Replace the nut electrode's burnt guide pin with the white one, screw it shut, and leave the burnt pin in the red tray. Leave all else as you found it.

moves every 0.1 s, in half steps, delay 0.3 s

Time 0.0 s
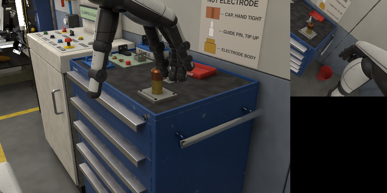C524 R496546373500600500581500558136t521485675i530648677m506649678r482650673l460647646e376502382

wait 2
Ri501500500m501500500r500485502l500497502
Ri503500500m502500500r501441491l502469509
Rm503500500r502416458l509424494
Ri503501500r503428424l511413455
Rr501466432l506444432
Rr501493463l502483450
Rr501500491l501500480
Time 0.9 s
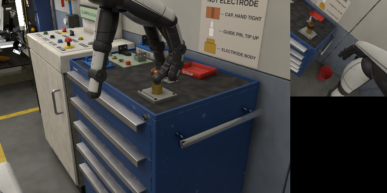C524 R496546373500600500581500558136t521485675i533648677m508649678r484575648l466591651e376502382

Ri500499500r501500498l501501494
R502500511t500506502i500494501m500494500l501501495
R504500529t500511502i500489501m500488500
R505500547t500511501i500492499m500488500
R507500558t500511500i500496498m500488500
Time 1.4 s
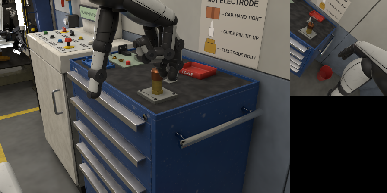C524 R496546373500600500581500558136t521484675i534645678m509649678r486557595l470555587e376502382

R509500573t500509499i500495498m500488500
R511500584t500511500i500490500m500488500
R512500591501510499500t500512500i500488500m500488500
R514500590503526497500t500512500i500487500m500488500
R511500590503536497500t500511500i500488500m500488500
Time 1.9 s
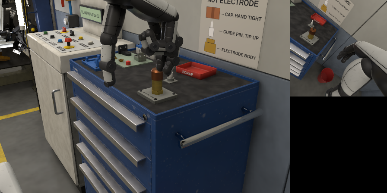C524 R499547388499600499581501558108t522502677i533632678m509630678r486557594l470555585e374502379

R511500587503538497500t500510500i500488500m500488500
R512502588503538497500t500510500i500488500m500488500
R512502588500538497500t500510500i500488500m500488500
R514502590500538497500t500509500i500495500m500495500
R513504596501540499500t500509500i500495500m500496500
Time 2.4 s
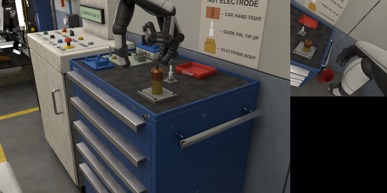C524 R502547413499600499594501534072t522519677i533612678m509611678r486557594l470555585e374502371

R515508600501542499500t500503499m500497499r500500499l500500499
R516510604501544499500t500499500i500499500m500499500
R515510597501540499500t500499500i500499500
R512512588501536501500t500511499i500495499m500496499r500501498l501500498
R510518571501532501500t500503500i500499500m501500500r500500501l501500500
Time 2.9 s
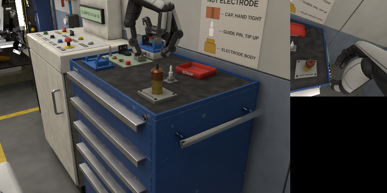C524 R505549436500600499600500500050t522530677i533602678m509601678r486557594l470555585e389500372

R508522557501526501500t500506499i500497499m500497499r500501500l501500500
R504526534501520501500t500496501i500502501m500502501r500500502l500500501
R502528511500514500500
R500520500500508500500
R499506496501504501500m500501500
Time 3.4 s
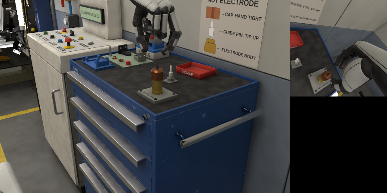C524 R509553460500600500594500465043t522535676i533599677m509599677r486557593l470555584e406501389

R499500496
hold
hold
hold
hold
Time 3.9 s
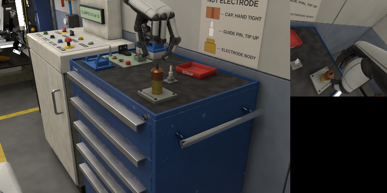C524 R509557461500600500591500460048t521532677i533601678m509601678r486557594l470555584e408502392

R499496496
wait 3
R503508497t500501500i500499500m500499500
R507522496
R507536496
R506542497
R501542499
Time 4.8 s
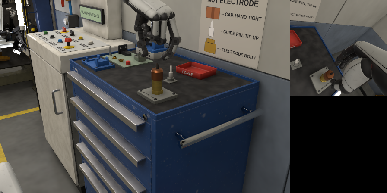C524 R509558460500600500592500460048t521532677i533601678m509601678r486557594l470555584e408502392

R499540499t500504500i500496500m500497500
R497532497t500506500i500494500m500495500
R500522497i500493500m500495500
R500510497t500505500i500493500m500495500
Rt500500499i500493500m500495500
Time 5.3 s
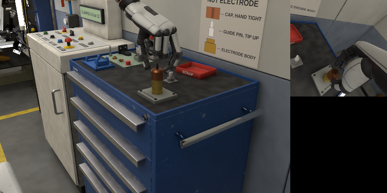C524 R511569460499600500592501460045t522533677i533599678m509600678r486557594l470555584e408502392

Ri500493499m500495500
Ri500498499m500495500
Rm500495500
Rt500501500m500495500
Rm500499500
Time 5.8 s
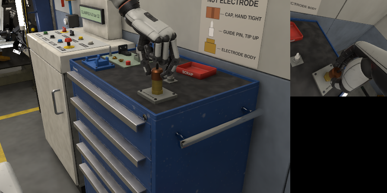C524 R511572460500600500592500460033t521536677i534590679m509591678r486557594l470555584e408502392

Rt501513497i499493498m500495497r500500498l501500498
R497498500501498499500t502524494i498488497m500490495r500500496l501501496
R497498500501486499500t502525493i498487496m500489495r500500496
R499498501500470500500i498487496m499489495r500500496l501501496
R497498503500450500500t502527492i498484495m499487494r500500496l501501497
R497498503500432500500t501530491i498482494m499486494r500500496l501501497
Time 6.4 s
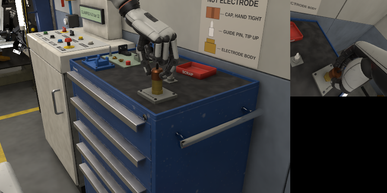C524 R511572460500600500592500460029t521538676i534589678m509587677r486557592l470556583e408502391

R497498503503428500500t499532490i497481494m500486494r500501496l500501497
R496498504503434500500t496531490r500501496l500501497
R496498504503438500500t495530490r500501496l500501497
R496498504504442499500t495530490i497480493r499501496l500501497
R494498503504450499500
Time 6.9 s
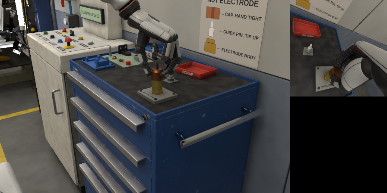C524 R511572460499600499600501507026t527540676i534590678m508585677r486557586l470557577e402500383

R500498500503466500500t500519495i498489497m500490496r500500499
R514500501503488500500t502503499i499499499m500497499r501500501l500500501
R527502500503502500500t503499500i500502500m500499500r501500502
R531504502501508499500i500504500m500502500
R530506500501510499500t501504499i500505501m500505501
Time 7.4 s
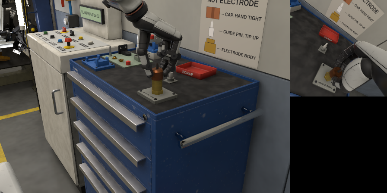C524 R511572461500600499586501551027t521540676i534589678m508588677r486558581l469559573e400500380

R524506497500510497500t500508498i500504500m500505500
R524504494500510497500t499509498i500507500m500509500r499499503l500499502
R524504497500510497500t498513498m501508500l500500504
R523502498499510499500t498517498i500504500l501498507
R521500503501510499500t501520498r500500503l500499504
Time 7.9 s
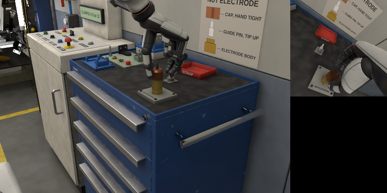C524 R516572460499600500589501547047t524523677i534593678m508590677r487558583l469559575e404500382

R519500507501510499500t505520498r500500503l500499503
R516500512501510499500t508517499r500500503l500500502
R511498515499512499500t510512499r500500503
R508500515499512499500t508504501r500500503l501500502
R506500516501510499500t508498501r500500503l501499501
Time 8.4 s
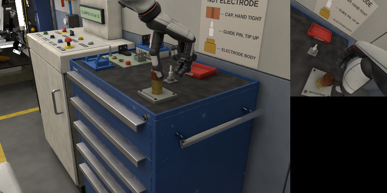C524 R521573460499600500592500539044t514533675i534598678m509598677r486557588l469557581e407501384

R501500516500510500500t506494502r500500503l501499501
R496500517500510500500t505492502l501499501
R492500515499510499500t503489502
R489500512499510499500t502488502
R484500512500510500500t501486502
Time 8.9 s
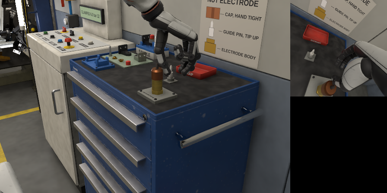C524 R524573464500600500595500531032t523545675i534598678m509598677r486557592l470556583e410502387

R481502506500510500500t499485501
R480502502500510500500t497485501
R479502497500510500500t495485501
R481500490499510499500t493487501
R482500489499508499500t493491501
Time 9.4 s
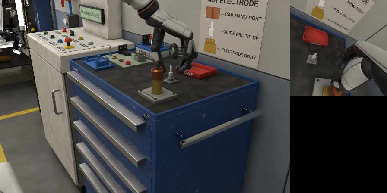C524 R522572468500600500597500523037t528539676i534598678m509598677r486557593l470556584e410502389

R485500486500508500500t492495500
R488498484500508500500t492499500
R488498481500508500500t493501500
R491498481500508500500t493503500
R495498480499508501500t494505499
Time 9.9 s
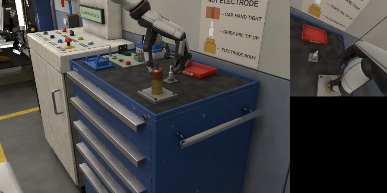C524 R517573467500600500599500514052t524525677i534598678m509598677r486557593l470556584e407502388

R497500479499508501500t494507499
R500498479499508499500t495509499
R503498479499508499500t495510499
R504498480500508500500t496512498
R507498481500510500500t497514498
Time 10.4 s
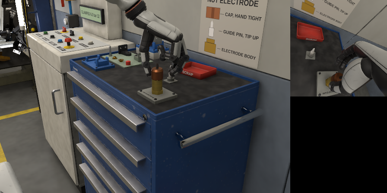C524 R515573463500600500600500506052t521524677i534598678m509598677r486557593l470556584e405501386

R510498481497510500500t499515498
R511498482497508500500t501516498
R514498482499508499500t503517497
R515498484500510500500t505518497
R516496488500510500500t507517497
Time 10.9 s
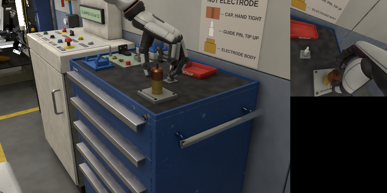C524 R514573459500600500600500497051t516525677i534598678m509598677r486557593l470556584e404501385

R519496491500510500500t509515498
R519496494500510497500t511513499
R519494497500510497500t512510499
R518496502500510500500t513505500
R517498507500510500500t513500500
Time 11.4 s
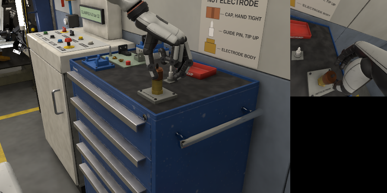C524 R517573455499600500599501489041t513535675i534598678m509598677r486557593l470556584e406501386

R515498511500512500500t512496501
R511500512500512500500t510492502
R508502515500510500500t508488503
R505502517499510499500t506486503
R500502518499510499500t503484503
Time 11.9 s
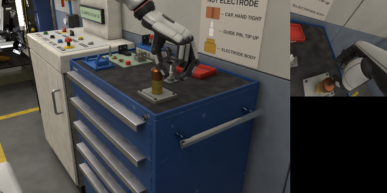C524 R522572455500600500598500481030t522547674i534598678m509598677r486557593l470556584e409502389

R495502518500510500500t500484502
R491502517500510500500t498483502
R486502515499510499500t495483502
R484502512499510499500t493484502
R483502508499510501500t491487501
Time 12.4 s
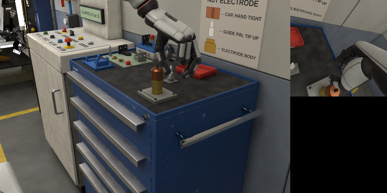C524 R524572459500600501596500474036t529541676i534598678m509598677r486557593l470556584e413504393

R481502503499508501500t491491500
R480500499500508500500t491496499
R480498496500508500500t491499499
R482498492500506500500t492502499
R483500491t493504500
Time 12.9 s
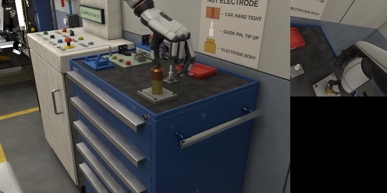C524 R521572463500600500593500464052t526525677i534598678m509598677r486557593l470556584e414505396

R485498489t494506500
R488498487t494508500
R489498485t495509499
R492498483t495510499
R495498483t496511498
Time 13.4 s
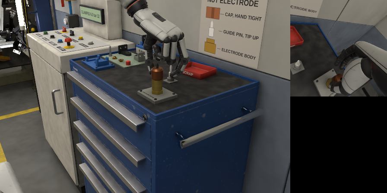C524 R516572462500600501591500459052t521524677i534598678m509598677r486557593l470556584e412504395

Rt496512498
Rt497513498
R505498493t498514498
Rt499515498
R505498490t500516497
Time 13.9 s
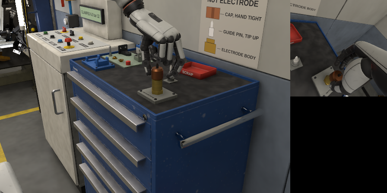C524 R514572460500600501591501460050t519526677i534598678m509598677r486557593l470556584e410503393

R505498485t501517497
R504496480t501517497
R507496478t501518497
R510498478t501519497
R512496478
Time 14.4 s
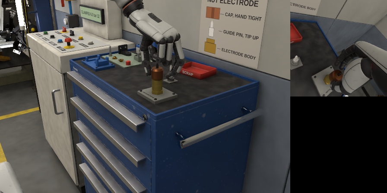C524 R513573459499600501592501460049t519528677i534598678m509598677r486557593l470556584e410503392

R514496482t506520497
R516496485t509518497
R519496488t511516497
R520496490t513513498
R522496494t513508499
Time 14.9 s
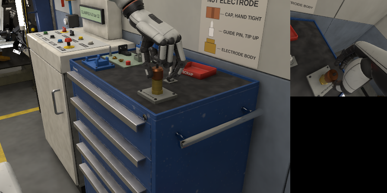C524 R514573455499600500592501460044t513533676i534598678m509598677r486557593l470556584e408502390

R520496498t512501500
R520498504t512497501
R519498510t510493502
R518500514t508489502
R515502516t507487503
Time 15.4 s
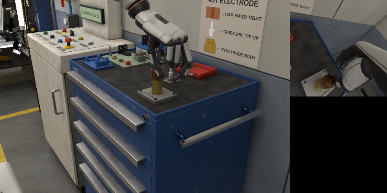C524 R519572452500600500592500461029t520547674i534598678m509598677r486557593l470556584e410502390

R509502519t505485503
R503502521t503483503
R499502523t500482502
R493502522t497482502
R489502521t495483502
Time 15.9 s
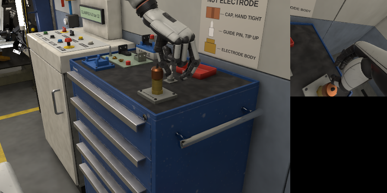C524 R524572455499600500592501460033t528544675i534598678m509598677r486557593l470556584e414504394

R485502516t492486501
R484502512t491491500
R483500508t491497500
R483498502t492502500
R483498499t493505500
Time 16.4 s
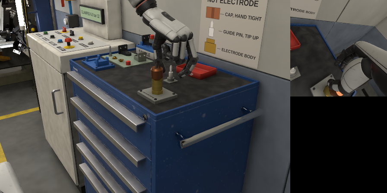C524 R523572461500600500591501460051t528526677i534598678m509598677r486557593l470556584e415505397

R483498496t494507499
R483498491t495508499
R486498488t496509499
R488498487t496510499
R488498487t497511499
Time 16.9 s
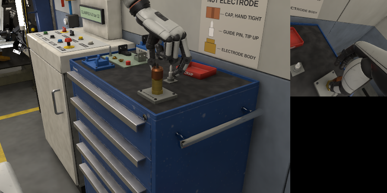C524 R518572463500600500591500460053t522523677i534598678m509598677r486557593l470556584e413504396

R487496485t497512499
R482494489t501505499i500496500m500496500
R480492496t502502499
R483494502i500495500m500496500
R489496502t502498500i500495500m500496500
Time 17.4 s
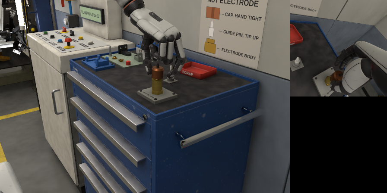C524 R514572461500600500592500460049t519528677i534598678m509598677r486557593l470556584e410503393

R494498500500498500500i500495500m500496500
Ri500495500m500496500
R499498499500494500500i500498500m500501500
R499498499500486500500t500505499i499499499m500499499
R497500497500468500500t501511498i499496498m500496498r500501497l500500497
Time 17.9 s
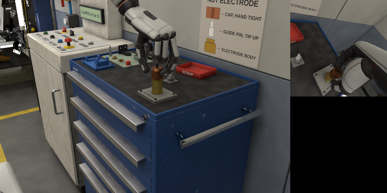C524 R510571461500600500592500460040t521530676i534591678m509592678r486557593l470556584e408502392

R497500497500442500500t501517497i499493498m500493498r500500496l501500496
R497498497501422501500t501515497i499492498m500493498r500500496
R497498497503424500500t501512498i499492498m500492498r500500496l501501496
R497498497503434500500t501512498i498491498r500500496
R496498498503440500500m500492498r500500496l500501497
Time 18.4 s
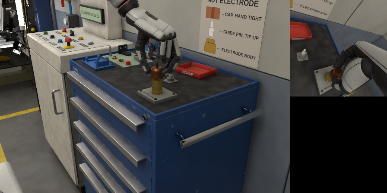C524 R511571461500600499599500485030t522538675i534589677m509590677r486558591l470556582e405501387

R496498498504444499500r500501496l500501497
R497498497504446499500r499501496l500501497
R497498497503446500500
R497498497501446501500r499501497l500501497
R497498497501446501500
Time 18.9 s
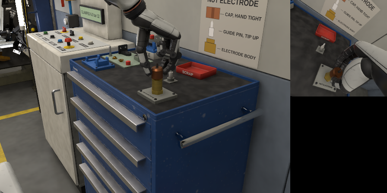C524 R511571461500600499589501546029t522539676i533589678m509590678r486557585l470557577e400500380

R497498497503444500500
R497498497504442502500r500502498l500501499
R499498499503440503500
R499494499501456501500
R499490499
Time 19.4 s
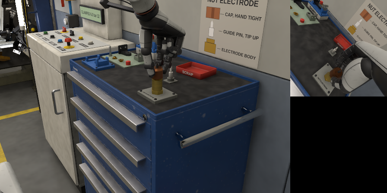C524 R511571461501600499554500584029t522539676i533589678m509589678r486559581l469559573e405501382

R497490497
R500494497500500503500
hold
hold
R497496497
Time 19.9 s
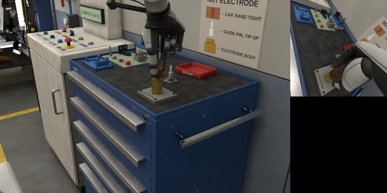C524 R510570461501600500526500596029t522538676i533588678m509589678r486560580l469560572e412502384

R499488499
R499482499
R499478499
R497476500t500513497i499492498r500501499
R497468500
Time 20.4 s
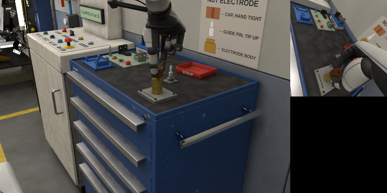C524 R511569461500600500526500597029t522538676i533588678m509589678r486560580l469560572e413502384

R497460500500502500500
R494454503500508500500
R487456512500512500500
R470478535500516500500
R456506556500520500500
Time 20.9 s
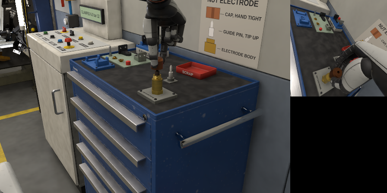C524 R511562461500600500527500596029t522538676i533588678m509589678r486561579l469560572e412502384

R448532565499522499500
R451546563500522497500
R459562553501522499500
R468572539501522499500
R477574526501520499500
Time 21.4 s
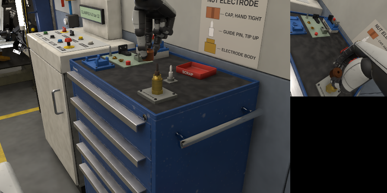C524 R502560472499600499542501591029t522538676i533588678m509589678r486561579l469560572e406501384

R485566516501516499500
R493558507501512499500
R497546500501510499500
R497532497501506499500
R499522499
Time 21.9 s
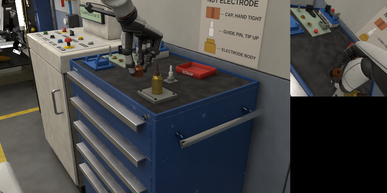C524 R495577482500600499557501582029t522538676i534588678m509589678r486561579l469560572e403501384

R500510497
hold
hold
hold
R499500499t500507499i500496499m500496499
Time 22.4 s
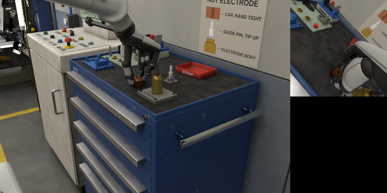C524 R494587483500600500562500578029t522538676i534588678m509589678r486561579l469560572e403501385

Rt499500500i500499500m500499500
Rt500499500i500501500m500501500
Rt500499500i499502500m500502500
Rt500498500i500503500m500503500
Rt500498500i500503500m500503500
R500498497t500494500i500509500m500509500r500498505l501497503
R500488497t500496500m500507500l500498503
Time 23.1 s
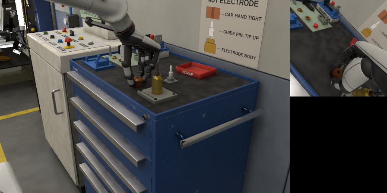C524 R494587483500600500562500578032t522536676i534589678m509590678r486561579l469560572e403501384

R500474497t500502500i500498500m500498500r500496513l501496512
R500458497t500510500i500495500m500493500r500498511l501498510
R500448497t500513501i500493500m500490500
R505436490t500510500i500494500
R512428478t500504500i500495500m500496500
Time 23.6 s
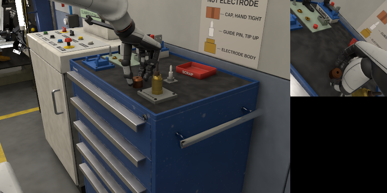C524 R495585483500600500562500578044t522532676i534598678m509598678r486558585l469557577e403501384

R523424460i500498499
R534428445t500505499i500497499m500497499r500500498l500500499
R540444437t499501500i500499500m500500499r499500500l501500500
R543458434500502500500t500503499i500498500m500498499r500500499l500500499
R540474440t499498501i500501501m500502501r500500501l501500500
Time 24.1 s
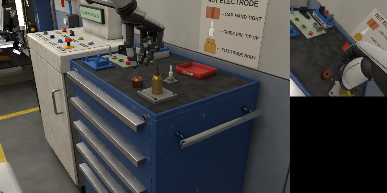C524 R497568478500600500562500578022t522544677i534588678m509587678r486557594l470555585e401500382

R533486446t500499500m500501501
R525504462i500501500l500500501
R512516478
R503518492
hold
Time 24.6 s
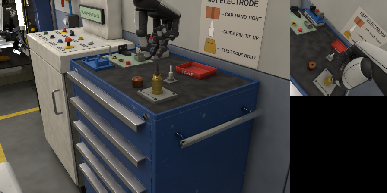C524 R508558462500600501563499578020t521546677i534587678m509587678r486557593l470555584e401500380

hold
R503510500
R506524500
R503536500
R501536499t500502500i500498500m500497500
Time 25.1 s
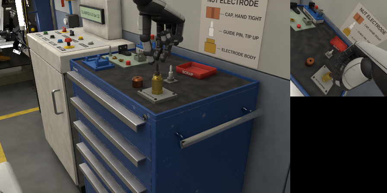C524 R510561459500600500563500578020t521546676i534587678m509587678r486557594l469555585e402500380

R499530499t500504500i500496500m500495500
R499522499i500496500m500495500
Rt500503500i500495500m500495500
R500502497t500503500i500495500m500495500
Rt500503500i500495500m500495500
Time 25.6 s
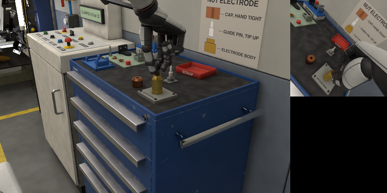C524 R511569460500600500563500578017t521547676i534586678m509585678r486557594l469555585e403500381

R499500499t500503500i500495500m500495500
Rt499500500i500499500m500499500
Rt500505499i499498499m500498499r500500499l501500499
Rt501510497i499496498m499497498r500500496l501501496
Rt501512496i499494497m499495497
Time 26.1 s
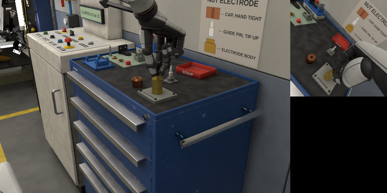C524 R511571460500600500563500578007t522551677i534580678m509578678r486557594l469555585e403500381

R499498499r500500496l501501496
R499490499t501511497i498492498m500494498r500500496l501501496
R499480499m500495498r500500496
R500474497r500501496l500501497
R500470497m500496498r500501496l500501497
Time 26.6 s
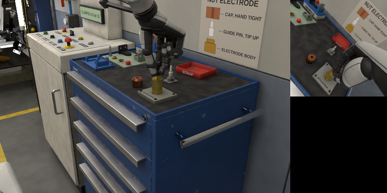C524 R510571460500600500563500578003t522553676i534580678m508576677r486557590l470556581e403500381

R500464500
R501456501500502500500r499501496l500501497
R505446509500504500500
R513440521500504500500r499501497l500501497
R529446541499504501500
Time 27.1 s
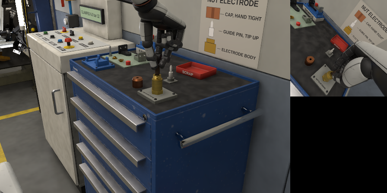C524 R511564460500600500563500578003t521553676i534579678m509576677r486558584l470558576e402500380

R544460560499506501500r500502499
R553482571500506500500
R555498577501504499500
R557512578501504499500m500497499r500502499
R555522579501506499500
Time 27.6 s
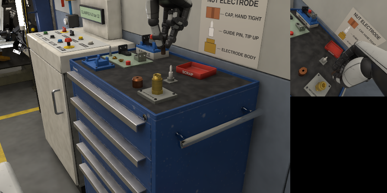C524 R517550468500600499566501575003t521553676i534579678m509576677r486559580l469559572e412502387

R555530577501506499500
R553536574503506497500
R551542572503506497500
R552544569503506497500
R546544563503504497500
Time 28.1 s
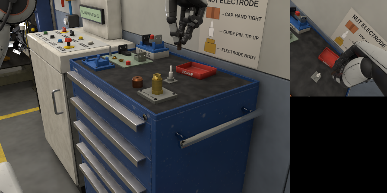C524 R532554490499600498570502571003t521553676i534579679m509576678r486561579l469559572e431513403

R542544556503504497500
R533542546503504497500
R525540534501504499500
R516534521
R508530509
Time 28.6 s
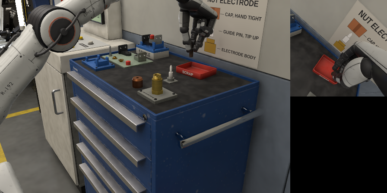C524 R545566508499600499573501568003t521553676i534579679m509576678r486561579l469559572e448533420

R503516500
hold
hold
R499498499501502499500
hold
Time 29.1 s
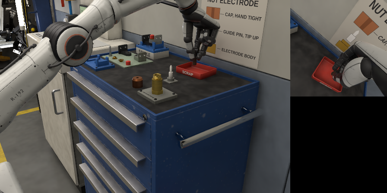C524 R549575513499600499574501567003t521553676i534579679m509576678r486561579l469559572e452541424

hold
R500508497
R500520497
R497530497
R497530497
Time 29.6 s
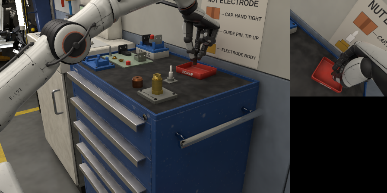C524 R549575513500600500575500566003t521553676i534579679m509576678r486561579l469559572e451539423

R499524499
R499516499
R499508499i498491497
hold
hold
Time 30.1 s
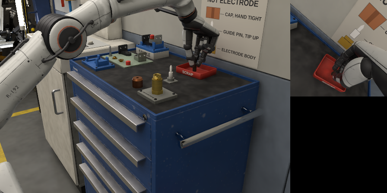C524 R549582513500600500575500566003t521553676i534579679m509576678r486561579l469559572e449536422

R499498496500498500500t501508498i498494498m500498499
Rt500503499i499498499m500499500
R500498497t500499500i500501500m500501500
Rt500499500i500501500m500502500
Rt500498500i500502500m500502500
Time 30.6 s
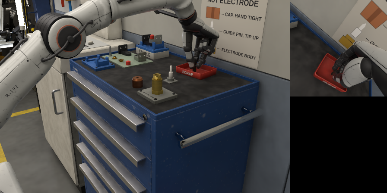C524 R549584513500600500575500567003t521553676i534579679m509576678r486561579l469559572e449535422

Rt500498500i500502500m500503500
Rt500494500i500507500m500508500r500499502l500499502
Rt500493500i500508499m500513500
Rt500495500i500506499m500509500r500497508l500499506
R499488499t500499500m500504500r500498505l502496506
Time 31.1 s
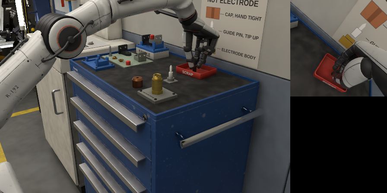C524 R549584513500600500575500567008t521551676i534582679m509578678r486561579l469559572e449536422

R497476497i500499500r500498509l501498508
R497462497i500499500m500499500r500499507
R499452499r500499506l500501504
R488448489500496500500l501500503
R473446476500492500500
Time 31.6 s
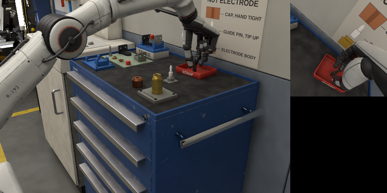C524 R549581513500600500575500567023t521545676i534589678m509589678r486558587l470555579e449536422

R461454465500492500500r500500501
R454474461500492500500
R450488459499492501500
R446490455500492503500
R439492450501492501500
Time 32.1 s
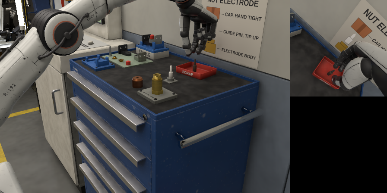C524 R545569509501600500572499570022t521545676i534588678m509588678r486557593l470556584e446531419

R439496450500492500500
R444500456499492501500
R461510468499494501500
R476518479499496501500
R488516489
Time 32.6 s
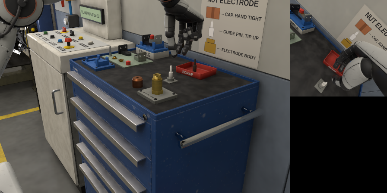C524 R530566498501600501566499575022t521545676i534588678m509588678r486557594l470556585e430512404

hold
hold
hold
hold
R501510499t500501500
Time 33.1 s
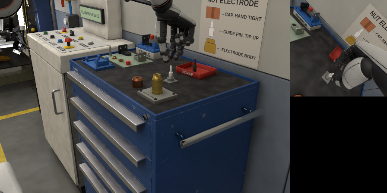C524 R523570493501600500564499577022t521545676i534588678m509588678r486557594l470556585e424508400

R501522499500498500500t501505499i499498500m500498500r500500498l500500498
R501534499t500501500i499500500m500499500r499500500l500500499
R501538499t500505499i499498500m500498499r500500498l500500499
R501538499t500498500i501500500m500501500r500500501l500500501
R499534499t500500501i501498500m500498500
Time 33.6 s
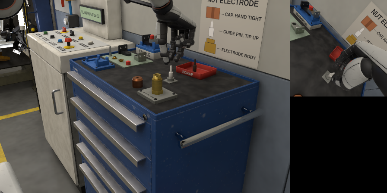C524 R524572493500600500563500577020t521546676i534588678m509588678r486557594l470556584e425509400

R499528499t500502501i501496500m500497501
R499520499m500496500
Rt500505500i500496500m500495500
Rt500505500i500496500m500495500
R500498497t500505500i500496500m500495500
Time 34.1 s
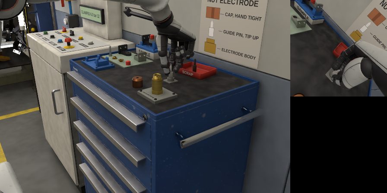C524 R524582493500600500563500578016t521548677i534585678m509585678r486557594l469556584e425509400

Rt499500500i500495500m500499500
Rt500503499i499499500m500499499
Rt500508497i499498499m500497498r500500498l501500498
R499498499t501513496i498497498m500495498r500500496l501501496
Rt501510497m500496498r500500496
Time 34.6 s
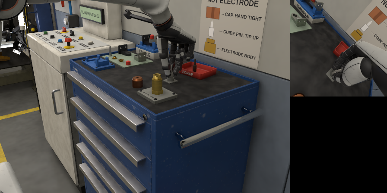C524 R524584493500600500563500578006t522553677i534580678m509580678r486557594l469556584e425509400

Rr500500496l501501496
Rm500495498r500500496l501501497
R499494499r500500496l501501497
R499484499t501509497r500501496l500501497
R499474496i499495498m499495498r500501496l500501497
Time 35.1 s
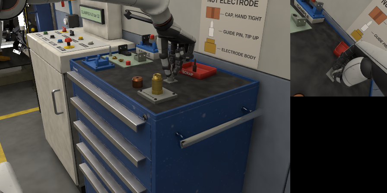C524 R524584493500600500563500578005t521554676i533580678m509580678r486557589l470557580e425509400

R499466496t501510497r499501496l500501497
R496460490r499501496l500501497
R492450483l500501497
R487442471r500502498
R482436457
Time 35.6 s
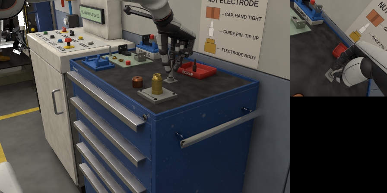C524 R524579493500600500563500578004t522554676i533580678m509580678r486558583l470558575e425509400

R476434444t501510497m500495498r500502499
R472438433t501512496i499494498m500494497r499502499
R470444425
R467452419
R469474420
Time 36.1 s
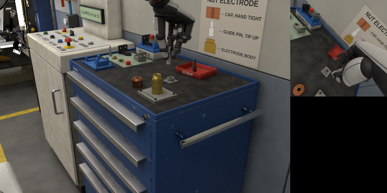C524 R520564484501600500563499578004t522554676i533580678m508580678r486560580l469559572e419505394

R470500428
R476526446
R486542467
R495544486
R497536494
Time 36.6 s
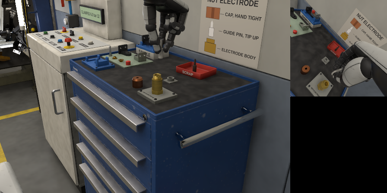C524 R513554466501600501563499578004t522555676i534580678m509579677r485561580l469559572e405501382

R497522497499500501500
hold
hold
hold
hold
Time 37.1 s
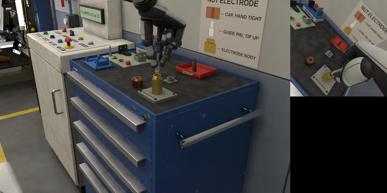C524 R510565460500600500563500578004t522555676i534580678m509579677r485561580l469559572e402500381

R499502499
R499506499
R499508499
R499508499
R499508499
R499508499
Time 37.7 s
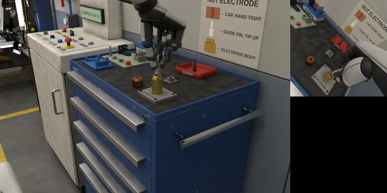C524 R510565460500600500563500578004t522555676i534580678m509579677r485561580l469559572e403500381

R499508496
R499508496
R499510499
R499510499
R499510499t500511497m500495498
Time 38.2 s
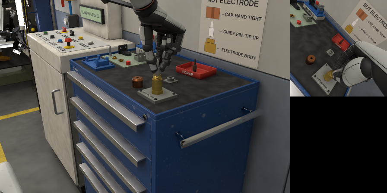C524 R510568460500600500563500578004t522555676i534580678m509579677r485561580l469559572e403500381

R499508499
R499506499
hold
R499504499
R499498499
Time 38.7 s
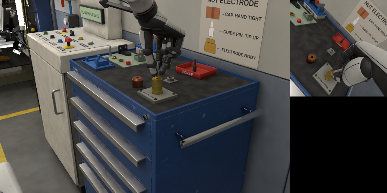C524 R510571460500600500563500578004t522555676i534580678m509579677r485561580l469559572e403500381

hold
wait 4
Rt500506498i499497499m500497499
Rt501500500i500499500m500499500
Rt500499500i500501500m500501500
Rt500499500i500502500m500502500
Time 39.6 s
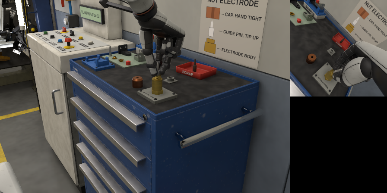C524 R510571460500600500563500578004t521555677i534580678m509580677r485561580l469559572e403500381

Rt499498500i500503500m500503500
Rt500498500i500503500m500504500
Rt500492500i500508500m500509501r500500504l500498504
Rt500493500i500506500m500509501r500499506
Rt500498500i500499500m500504501r500498504l501497508
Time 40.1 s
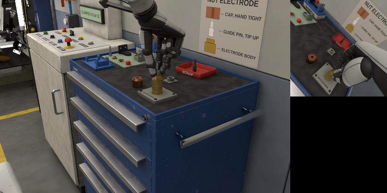C524 R510571460500600500563500578008t522552677i534583678m509581677r485561580l469559572e403500381

R500490497t500496500i500501500m500503500r500496506
R500478497t500492500i500507500m500507500r500499504l501500505
R499460499t500487500i500513500m500511500r500500503l501500502
R497450500r500500503l500500502
R488452514r500500503l500500502
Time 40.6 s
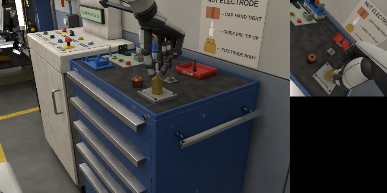C524 R510571460500600500563500578021t521546677i534587678m509589678r486559585l469556578e403500381

R473466535r500500503l500500502
R457490557r500500503l501500502
R450512570l501499501
R450532570
R456542561
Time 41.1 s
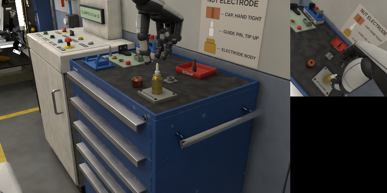C524 R508560463500600500563500578045t521533677i534600678m509600678r486558591l469556583e402500381

R466548546
R477548529503498500500
R488544514
R496536504
R499522499
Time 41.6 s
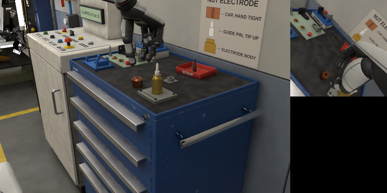C524 R497567480500600499563501578046t521533677i534600678m509600678r486557593l470555584e402500383

hold
hold
R497512494t500501500i500499500m500499500
R496526493
R497536494
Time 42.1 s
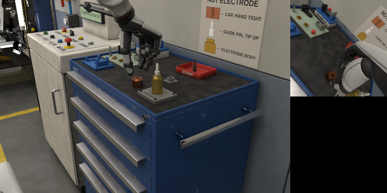C524 R494576483500600500562500578046t521533677i534600678m509600678r486557593l470555584e402500383

R499538496t500503500i500498500m500497500
R500536497t500506500i500495500m500494500
R500526497
R499512499t500505500i500495500m500494500
Rt500505500i500495500m500494500
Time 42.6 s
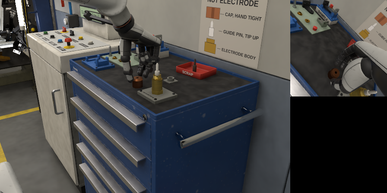C524 R494583482500600500562500578043t522534677i534598678m509599678r486557593l470555584e402500383

R499498499500498500500t500501500i500499500m500494500
Rt500507498i499498499m500497498r500500499l500500499
Rt501515496i499495498m500494497r500500496l501501496
hold
R500496497i499494499r500500496l501501496
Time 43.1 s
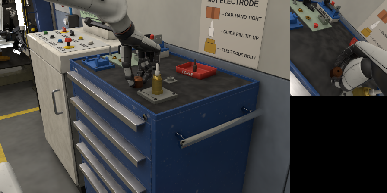C524 R494587482500600500562500578031t522540677i534593678m509591679r486557593l470555584e403500384

R499484499t501514496m500493497r500500496l501501496
R499470499i499493498r500501496
R500454497t501515496i499492498m499492497r500501496l500501497
R502444496t500516496m499491497r500501496l500501497
R506434489t501518495i499491498r500501496l500501497
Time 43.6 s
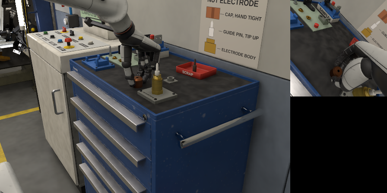C524 R494587482500600500562500579029t522542676i534593678m509592678r486557588l470557579e403500384

R514426479t501519495m500490497r500501496l500501497
R523422466m500490496l500501497
R534426454500502500500r499502498
R544438441
R549454435
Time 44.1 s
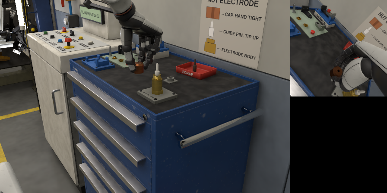C524 R496571480500600500562500579028t522542676i534592678m508591678r486559582l470558574e401500382

R549474435
R543492443
R527518462
R511536485
R500538497
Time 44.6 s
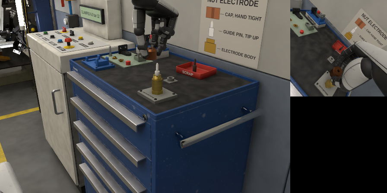C524 R506557467500600501562499578028t522542676i534592678m509591678r486560580l469559572e402500381

R499528499
R499512499
R499502499
hold
hold
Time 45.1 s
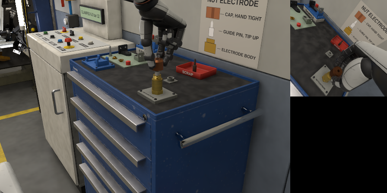C524 R511564460500600500562500578028t522542676i534592678m509591678r486560580l469559572e403500381

hold
R499502499
R499506499
R499508499
R499508499
R499508499
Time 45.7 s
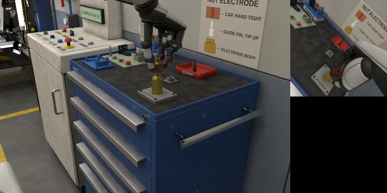C524 R511566460500600500563500578028t522542676i534592678m509591678r486560580l469559572e403500381

R499508499
R499508499
R499508499
R499508499
R499508499
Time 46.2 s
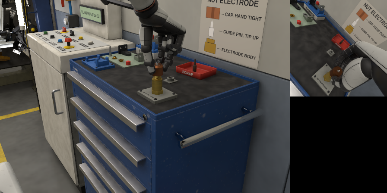C524 R511569460500600500563500578028t522542676i534592678m509591678r486560580l469559572e403500381

R499506499
R499498499
hold
hold
hold
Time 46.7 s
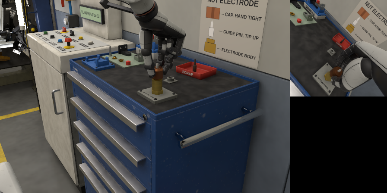C524 R511571460500600500563500578028t522542676i534592678m509591678r486560580l469559572e403500381

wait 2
R499498499500502500500
R499496499500514500500
R499496499500528500500
R499496499499540499500
R499498499499548499500
R499498499499552499500
R499498499499554499500
R500498500499556499500
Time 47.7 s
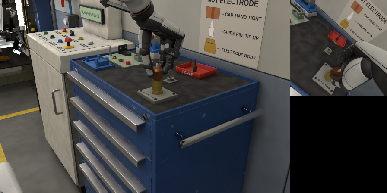C524 R511571460499600500576500565028t522542676i534592678m509591678r486560580l469559572e401500380

R500498500497558500500
R500496500497556500500
R501496499499548499500
R504498502497534500500t500513497i499494498m500494498
R517500509497514500500t500503500i500499500m500499500
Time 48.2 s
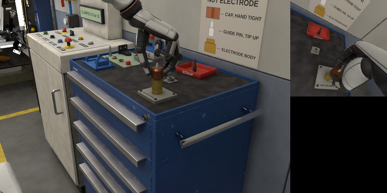C524 R510571460500600501598500518028t522542676i534591678m509591678r486560580l469559572e400500381

R526502514497496500500t501500500i500501500m500501500
R530504513499490501500t503502499i500505501m500503500
R526508508500490500500t503505498i500505500m500504500
R521506508499490499500t501507498i500504500m500504500
R518504508499490499500t500508498i500505500m500506500r500499502l500499502
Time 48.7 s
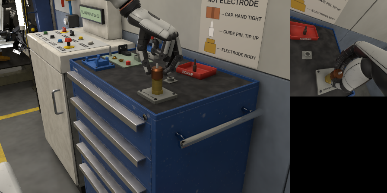C524 R512571462500600500600500495035t519534678i534590677m509590678r486560580l469559572e405501386

R519502507500490497500t499510498r500498506l501496504
R518502502501490499500t497511498r500499505l501497507
R518502500500490500500t496512498r500498509l501499504
R521500497499490499500t494512498l501500503
R520500493500488497500r500499507l501500502
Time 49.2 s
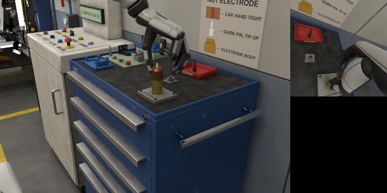C524 R517572466500600500600500503048t525528677i534597678m509597678r486559582l469558574e408502389

R519498488501488499500t492506499r500500503l500500502
R515500484500490500500t491503499r500500503l500500502
R512502484500490500500t491498500l500500502
R510502481500490500500t492495501r500500501l501500502
R504502478500488500500t493492501l501500503
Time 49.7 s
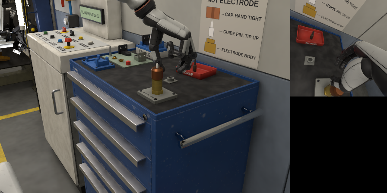C524 R521572467500600500599500510036t526541675i534598678m509598678r486557592l470556580e410502390

R498502477500488500500t494490502
R496502477500490500500t496488502
R491502481501490499500t498486502
R485504484500490500500t500486502
R482504486500490500500t502486502
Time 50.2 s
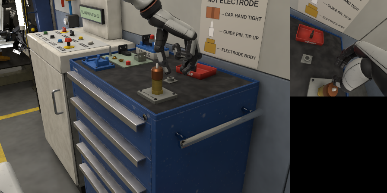C524 R524572463500600500598500520032t518545675i534598678m509598678r486557594l470556584e410502388

R481504490500490500500t504486502
R479504495500492500500t506488502
R479502497500492500500t508491501
R477500502500492500500t510495501
R480500505500492500500t510498501
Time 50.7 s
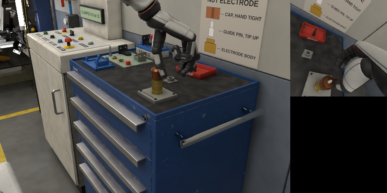C524 R523572459500600500596500528041t514536676i534598678m509598678r486557594l470556584e407501385

R481500509501490501500t510502500
R482500510501490501500t510505500
R485500511500492500500t510508500
R488500514500492500500t510510499
R489500515501492501500t509513499
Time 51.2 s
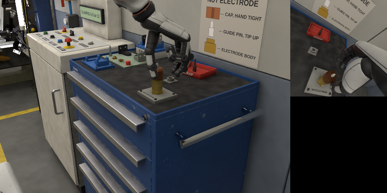C524 R518572459501600500593499536052t517525677i534598678m509598678r486557594l470556584e403500382

R492500515501492501500t508515498
R495500515500492500500t506517498
R496500517500492500500t503518498
R498498515500490500500t500519497
R502498514500490500500t498518497
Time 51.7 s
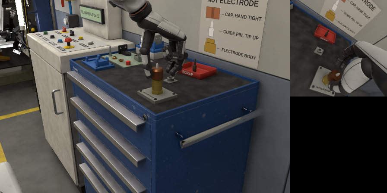C524 R514572462500600500590500544052t525524678i534598678m509598678r486557594l470556584e403500382

R505498514501490499500t496517497
R506498513501490499500t494516497
R508498512500490500500t492513497
R512498511500490500500t491509498
R515498511500490500500t490505498
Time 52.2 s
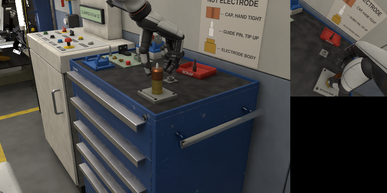C524 R513573466500600500586501551044t530533677i534598678m509598678r486557594l470556584e404501383

R517496507501490499500t490501499
R518498502501488499500t490498500
R518498500500488500500t491495501
R517500495500490500500t491492501
R516502491500490500500t492490501
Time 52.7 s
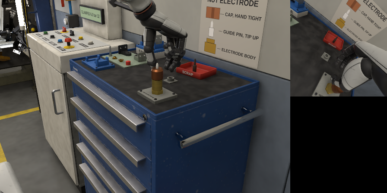C524 R515572471500600500581500558031t525546674i534598678m509598678r486557594l470556584e407501386

R515502487500490500500t493489501
R516502482500490500500t493487502
R511502479501488499500t494485502
R505504476501488499500t495484502
R500504476500490500500t497483502
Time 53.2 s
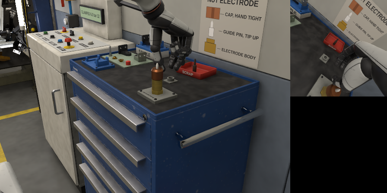C524 R520572471500600499576500565032t521545675i534598678m509598678r486557594l470556584e412502388

R494506478501490501500t500482502
R490506480501490501500t503483502
R487504482500490500500t506486502
R485502486500490500500t508491502
R482500489500492500500t509497501
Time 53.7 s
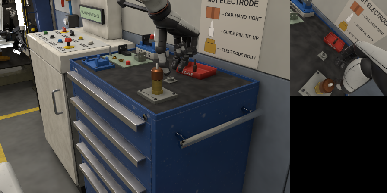C524 R522572467500600500570500571041t513536675i534598678m509598678r486557594l470556584e413502387

R482500492501494501500t510501501
R481500493501494501500t509504500
R480500496t509506500
R480500499t509508500
R481500503t509510500
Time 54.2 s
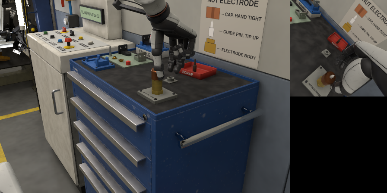C524 R519572463500600500564500577053t517524677i534598678m509598678r486557594l470556584e410502385

R481500506t509511499
R481500509t509513499
R485500511t508515498
R494500508500500500500t506517498
Rt503518497
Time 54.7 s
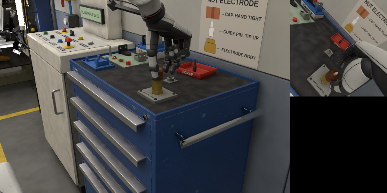C524 R515573462500600500562500578052t520525678i534598678m509598678r486557594l470556584e407501383

Rt501519497
Rt500520496
R500498506t499521496
R495500512501494499500t498522496
R490500519501490499500t498523496
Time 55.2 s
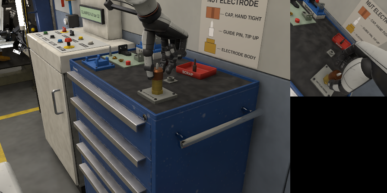C524 R513573463500600500563500578050t526527678i534598678m509598678r486557594l470556584e406501383

R492498526500490500500t498524495
R497500530500490500500t497524495
R507500529501488499500t495522495
R513496523501488499500t493514496
R519498518500488500500t493503499
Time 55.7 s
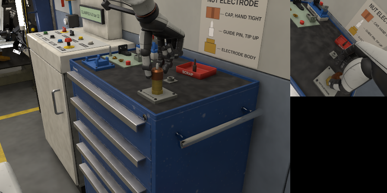C524 R510573466499600500559500581045t526532677i534598678m509598678r486557594l470556584e406501383

R522500512500488500500t496495501
R524500505501488499500t498487503
R526498496501488499500t499484503
R523498484500490500500t499483503
R517502474501490501500t498483503
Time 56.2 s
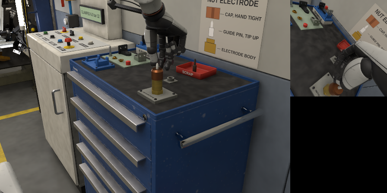C524 R514573473500600499550501586024t521553673i534598678m509598678r486557594l470556584e413502387

R506502468503490500500t497481503
R498502464501488499500t497478503
R485504468500488500500t500476504
R476504473501490501500t504476504
R471504480501492501500t507479503
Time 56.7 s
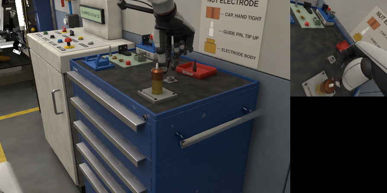C524 R519572470500600500542500591030t520547674i534598678m509598678r486557594l470556584e418504389

R471498489500492500500t509491501
R474498489t506500500
R477496486t501510499i500497500m500496500
R481494479t499511499i500496500m500495500
R490494477t498510499i500496500
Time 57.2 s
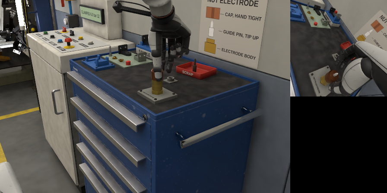C524 R514573464500600500533500595057t521520678i534598678m509598678r486557594l470556584e415503386

R497496484t499507499i500495500m500495500
R497498494499498501500t499506499i500495500m500495500
Rt500506500i500499500m500495500
Ri500501500m500501500
Rt500504501
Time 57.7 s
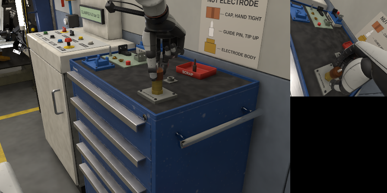C524 R511572460501600500532500595041t521531677i534594678m509593678r486557594l470556584e410502383

Rt500505500
Rt500506500
R499498499t500507500
Rt500503499i499498499m500498499
Rt501515496i499491498m500491497r500500497l500500498
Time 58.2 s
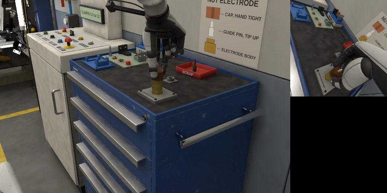C524 R511572460500600500531500595032t522540677i534594678m509593678r486557594l470556584e411502384

Rt502527490i498485496m500485494r500500496l501500496
R497498500t503534487i498483495m499483493r500500496
Rr500500496l501501496
Rt503534488i497484495m499484494r500500496l501501496
R499496501501510501500r500500496
R499496501500526500500r500501496l500501497
R499498499501540499500r500501496l500501497
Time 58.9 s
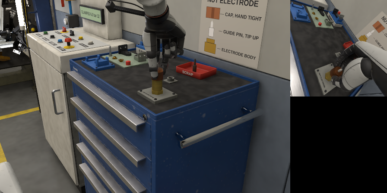C524 R511572460500600500531500595027t521543676i534591678m508591677r486557589l470556580e411502384

R499498499500552497500
R500498497499556499500t508534488m500483493r499501496l500501497
R501498499499554499500
R501498499499554499500
R501498499499554499500t511534488m499482493r500502499l500501499
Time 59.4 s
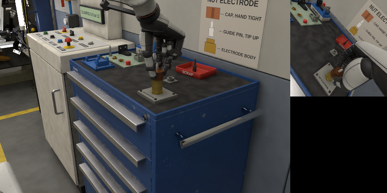C524 R510572460500600500560500580027t516543676i534590677m508592678r486558583l470558575e404500381

R502498496499556499500
R503498494497556500500t518534488m498480492r500502499
R502498496500480500500
Rt524534489r499502499
R499498499
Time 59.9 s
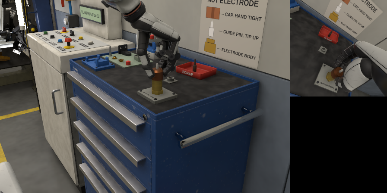C524 R510572461500600501588500547026t509544675i534588677m510594678r486559580l469559573e399500379

hold
Ri497483495m500484493
R497498500500500500500
Rt517535487
hold
hold
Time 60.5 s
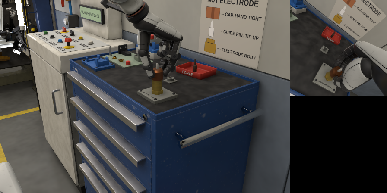C524 R510572460500600501583500555026t516543676i534591678m508591678r485561580l469560572e399500379

R496500504t511521494i497489497m499490496
R495500507t502504499i499498499m500498499
R494500508501504501500t500499500i500501500m500501500
R494500505t501499500i500502500m501502500
Rt502499500i500503500m500502500
R496498501t502501500i500501500
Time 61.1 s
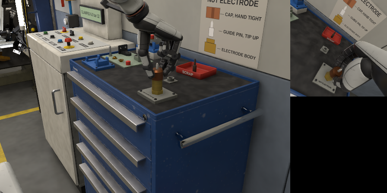C524 R510572460500600500583500556028t516542676i535592678m508591678r485561580l469560572e399500379

R496488501499496501500t503495500i500505500m500504500r501499501l500499501
R497476500499492501500t504489500i500510500m500511499r501496504l500497504
R499464499500486500500t505484500i499514500m501516499r501496506l501496506
R499454499500480500500t503489500i499509500m500510500r500498509l500499506
R499444499500476500500t501496500m500503500r500499506l501499504
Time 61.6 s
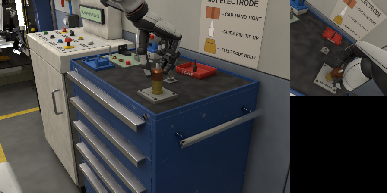C524 R510571461500600500583500556037t518538676i535596678m509596678r486560580l468559573e399500380

R499438499500476500500
R500440497500476500500r500500503l501500502
R499446499501478501500l501500502
R499458499501482501500r500500503l501500502
R500468497501488501500r499500503l500500502
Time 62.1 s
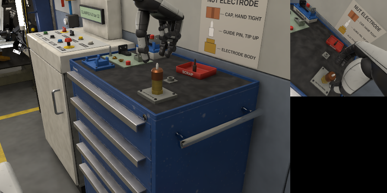C524 R510557461500600500570500572061t521525676i534607678m509608678r486557589l469556580e401500380

R500482500500494503500l500500503
hold
R499500499500500500500
hold
hold
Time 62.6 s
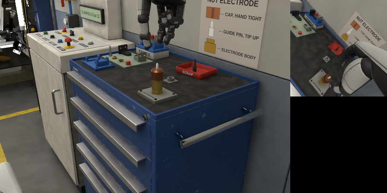C524 R510548461500600500561500580060t521526676i534607678m509608677r486557593l469556583e404500381

hold
hold
R500500497
R502500496
hold
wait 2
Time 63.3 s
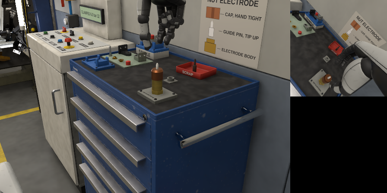C524 R510549461500600500561500580060t521526676i534607678m509608677r485557594l469556584e404500381

hold
hold
hold
hold
hold
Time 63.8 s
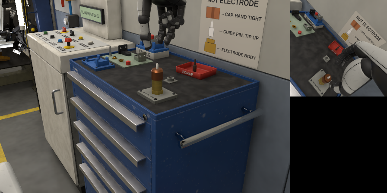C524 R510549461500600500561500580060t521526676i534607678m509608677r485557594l469556584e404500382

hold
hold
hold
hold
hold
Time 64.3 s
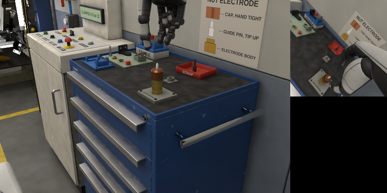C524 R510549461500600500561500580060t521526676i534607678m509608677r485557594l469556584e404500382

done
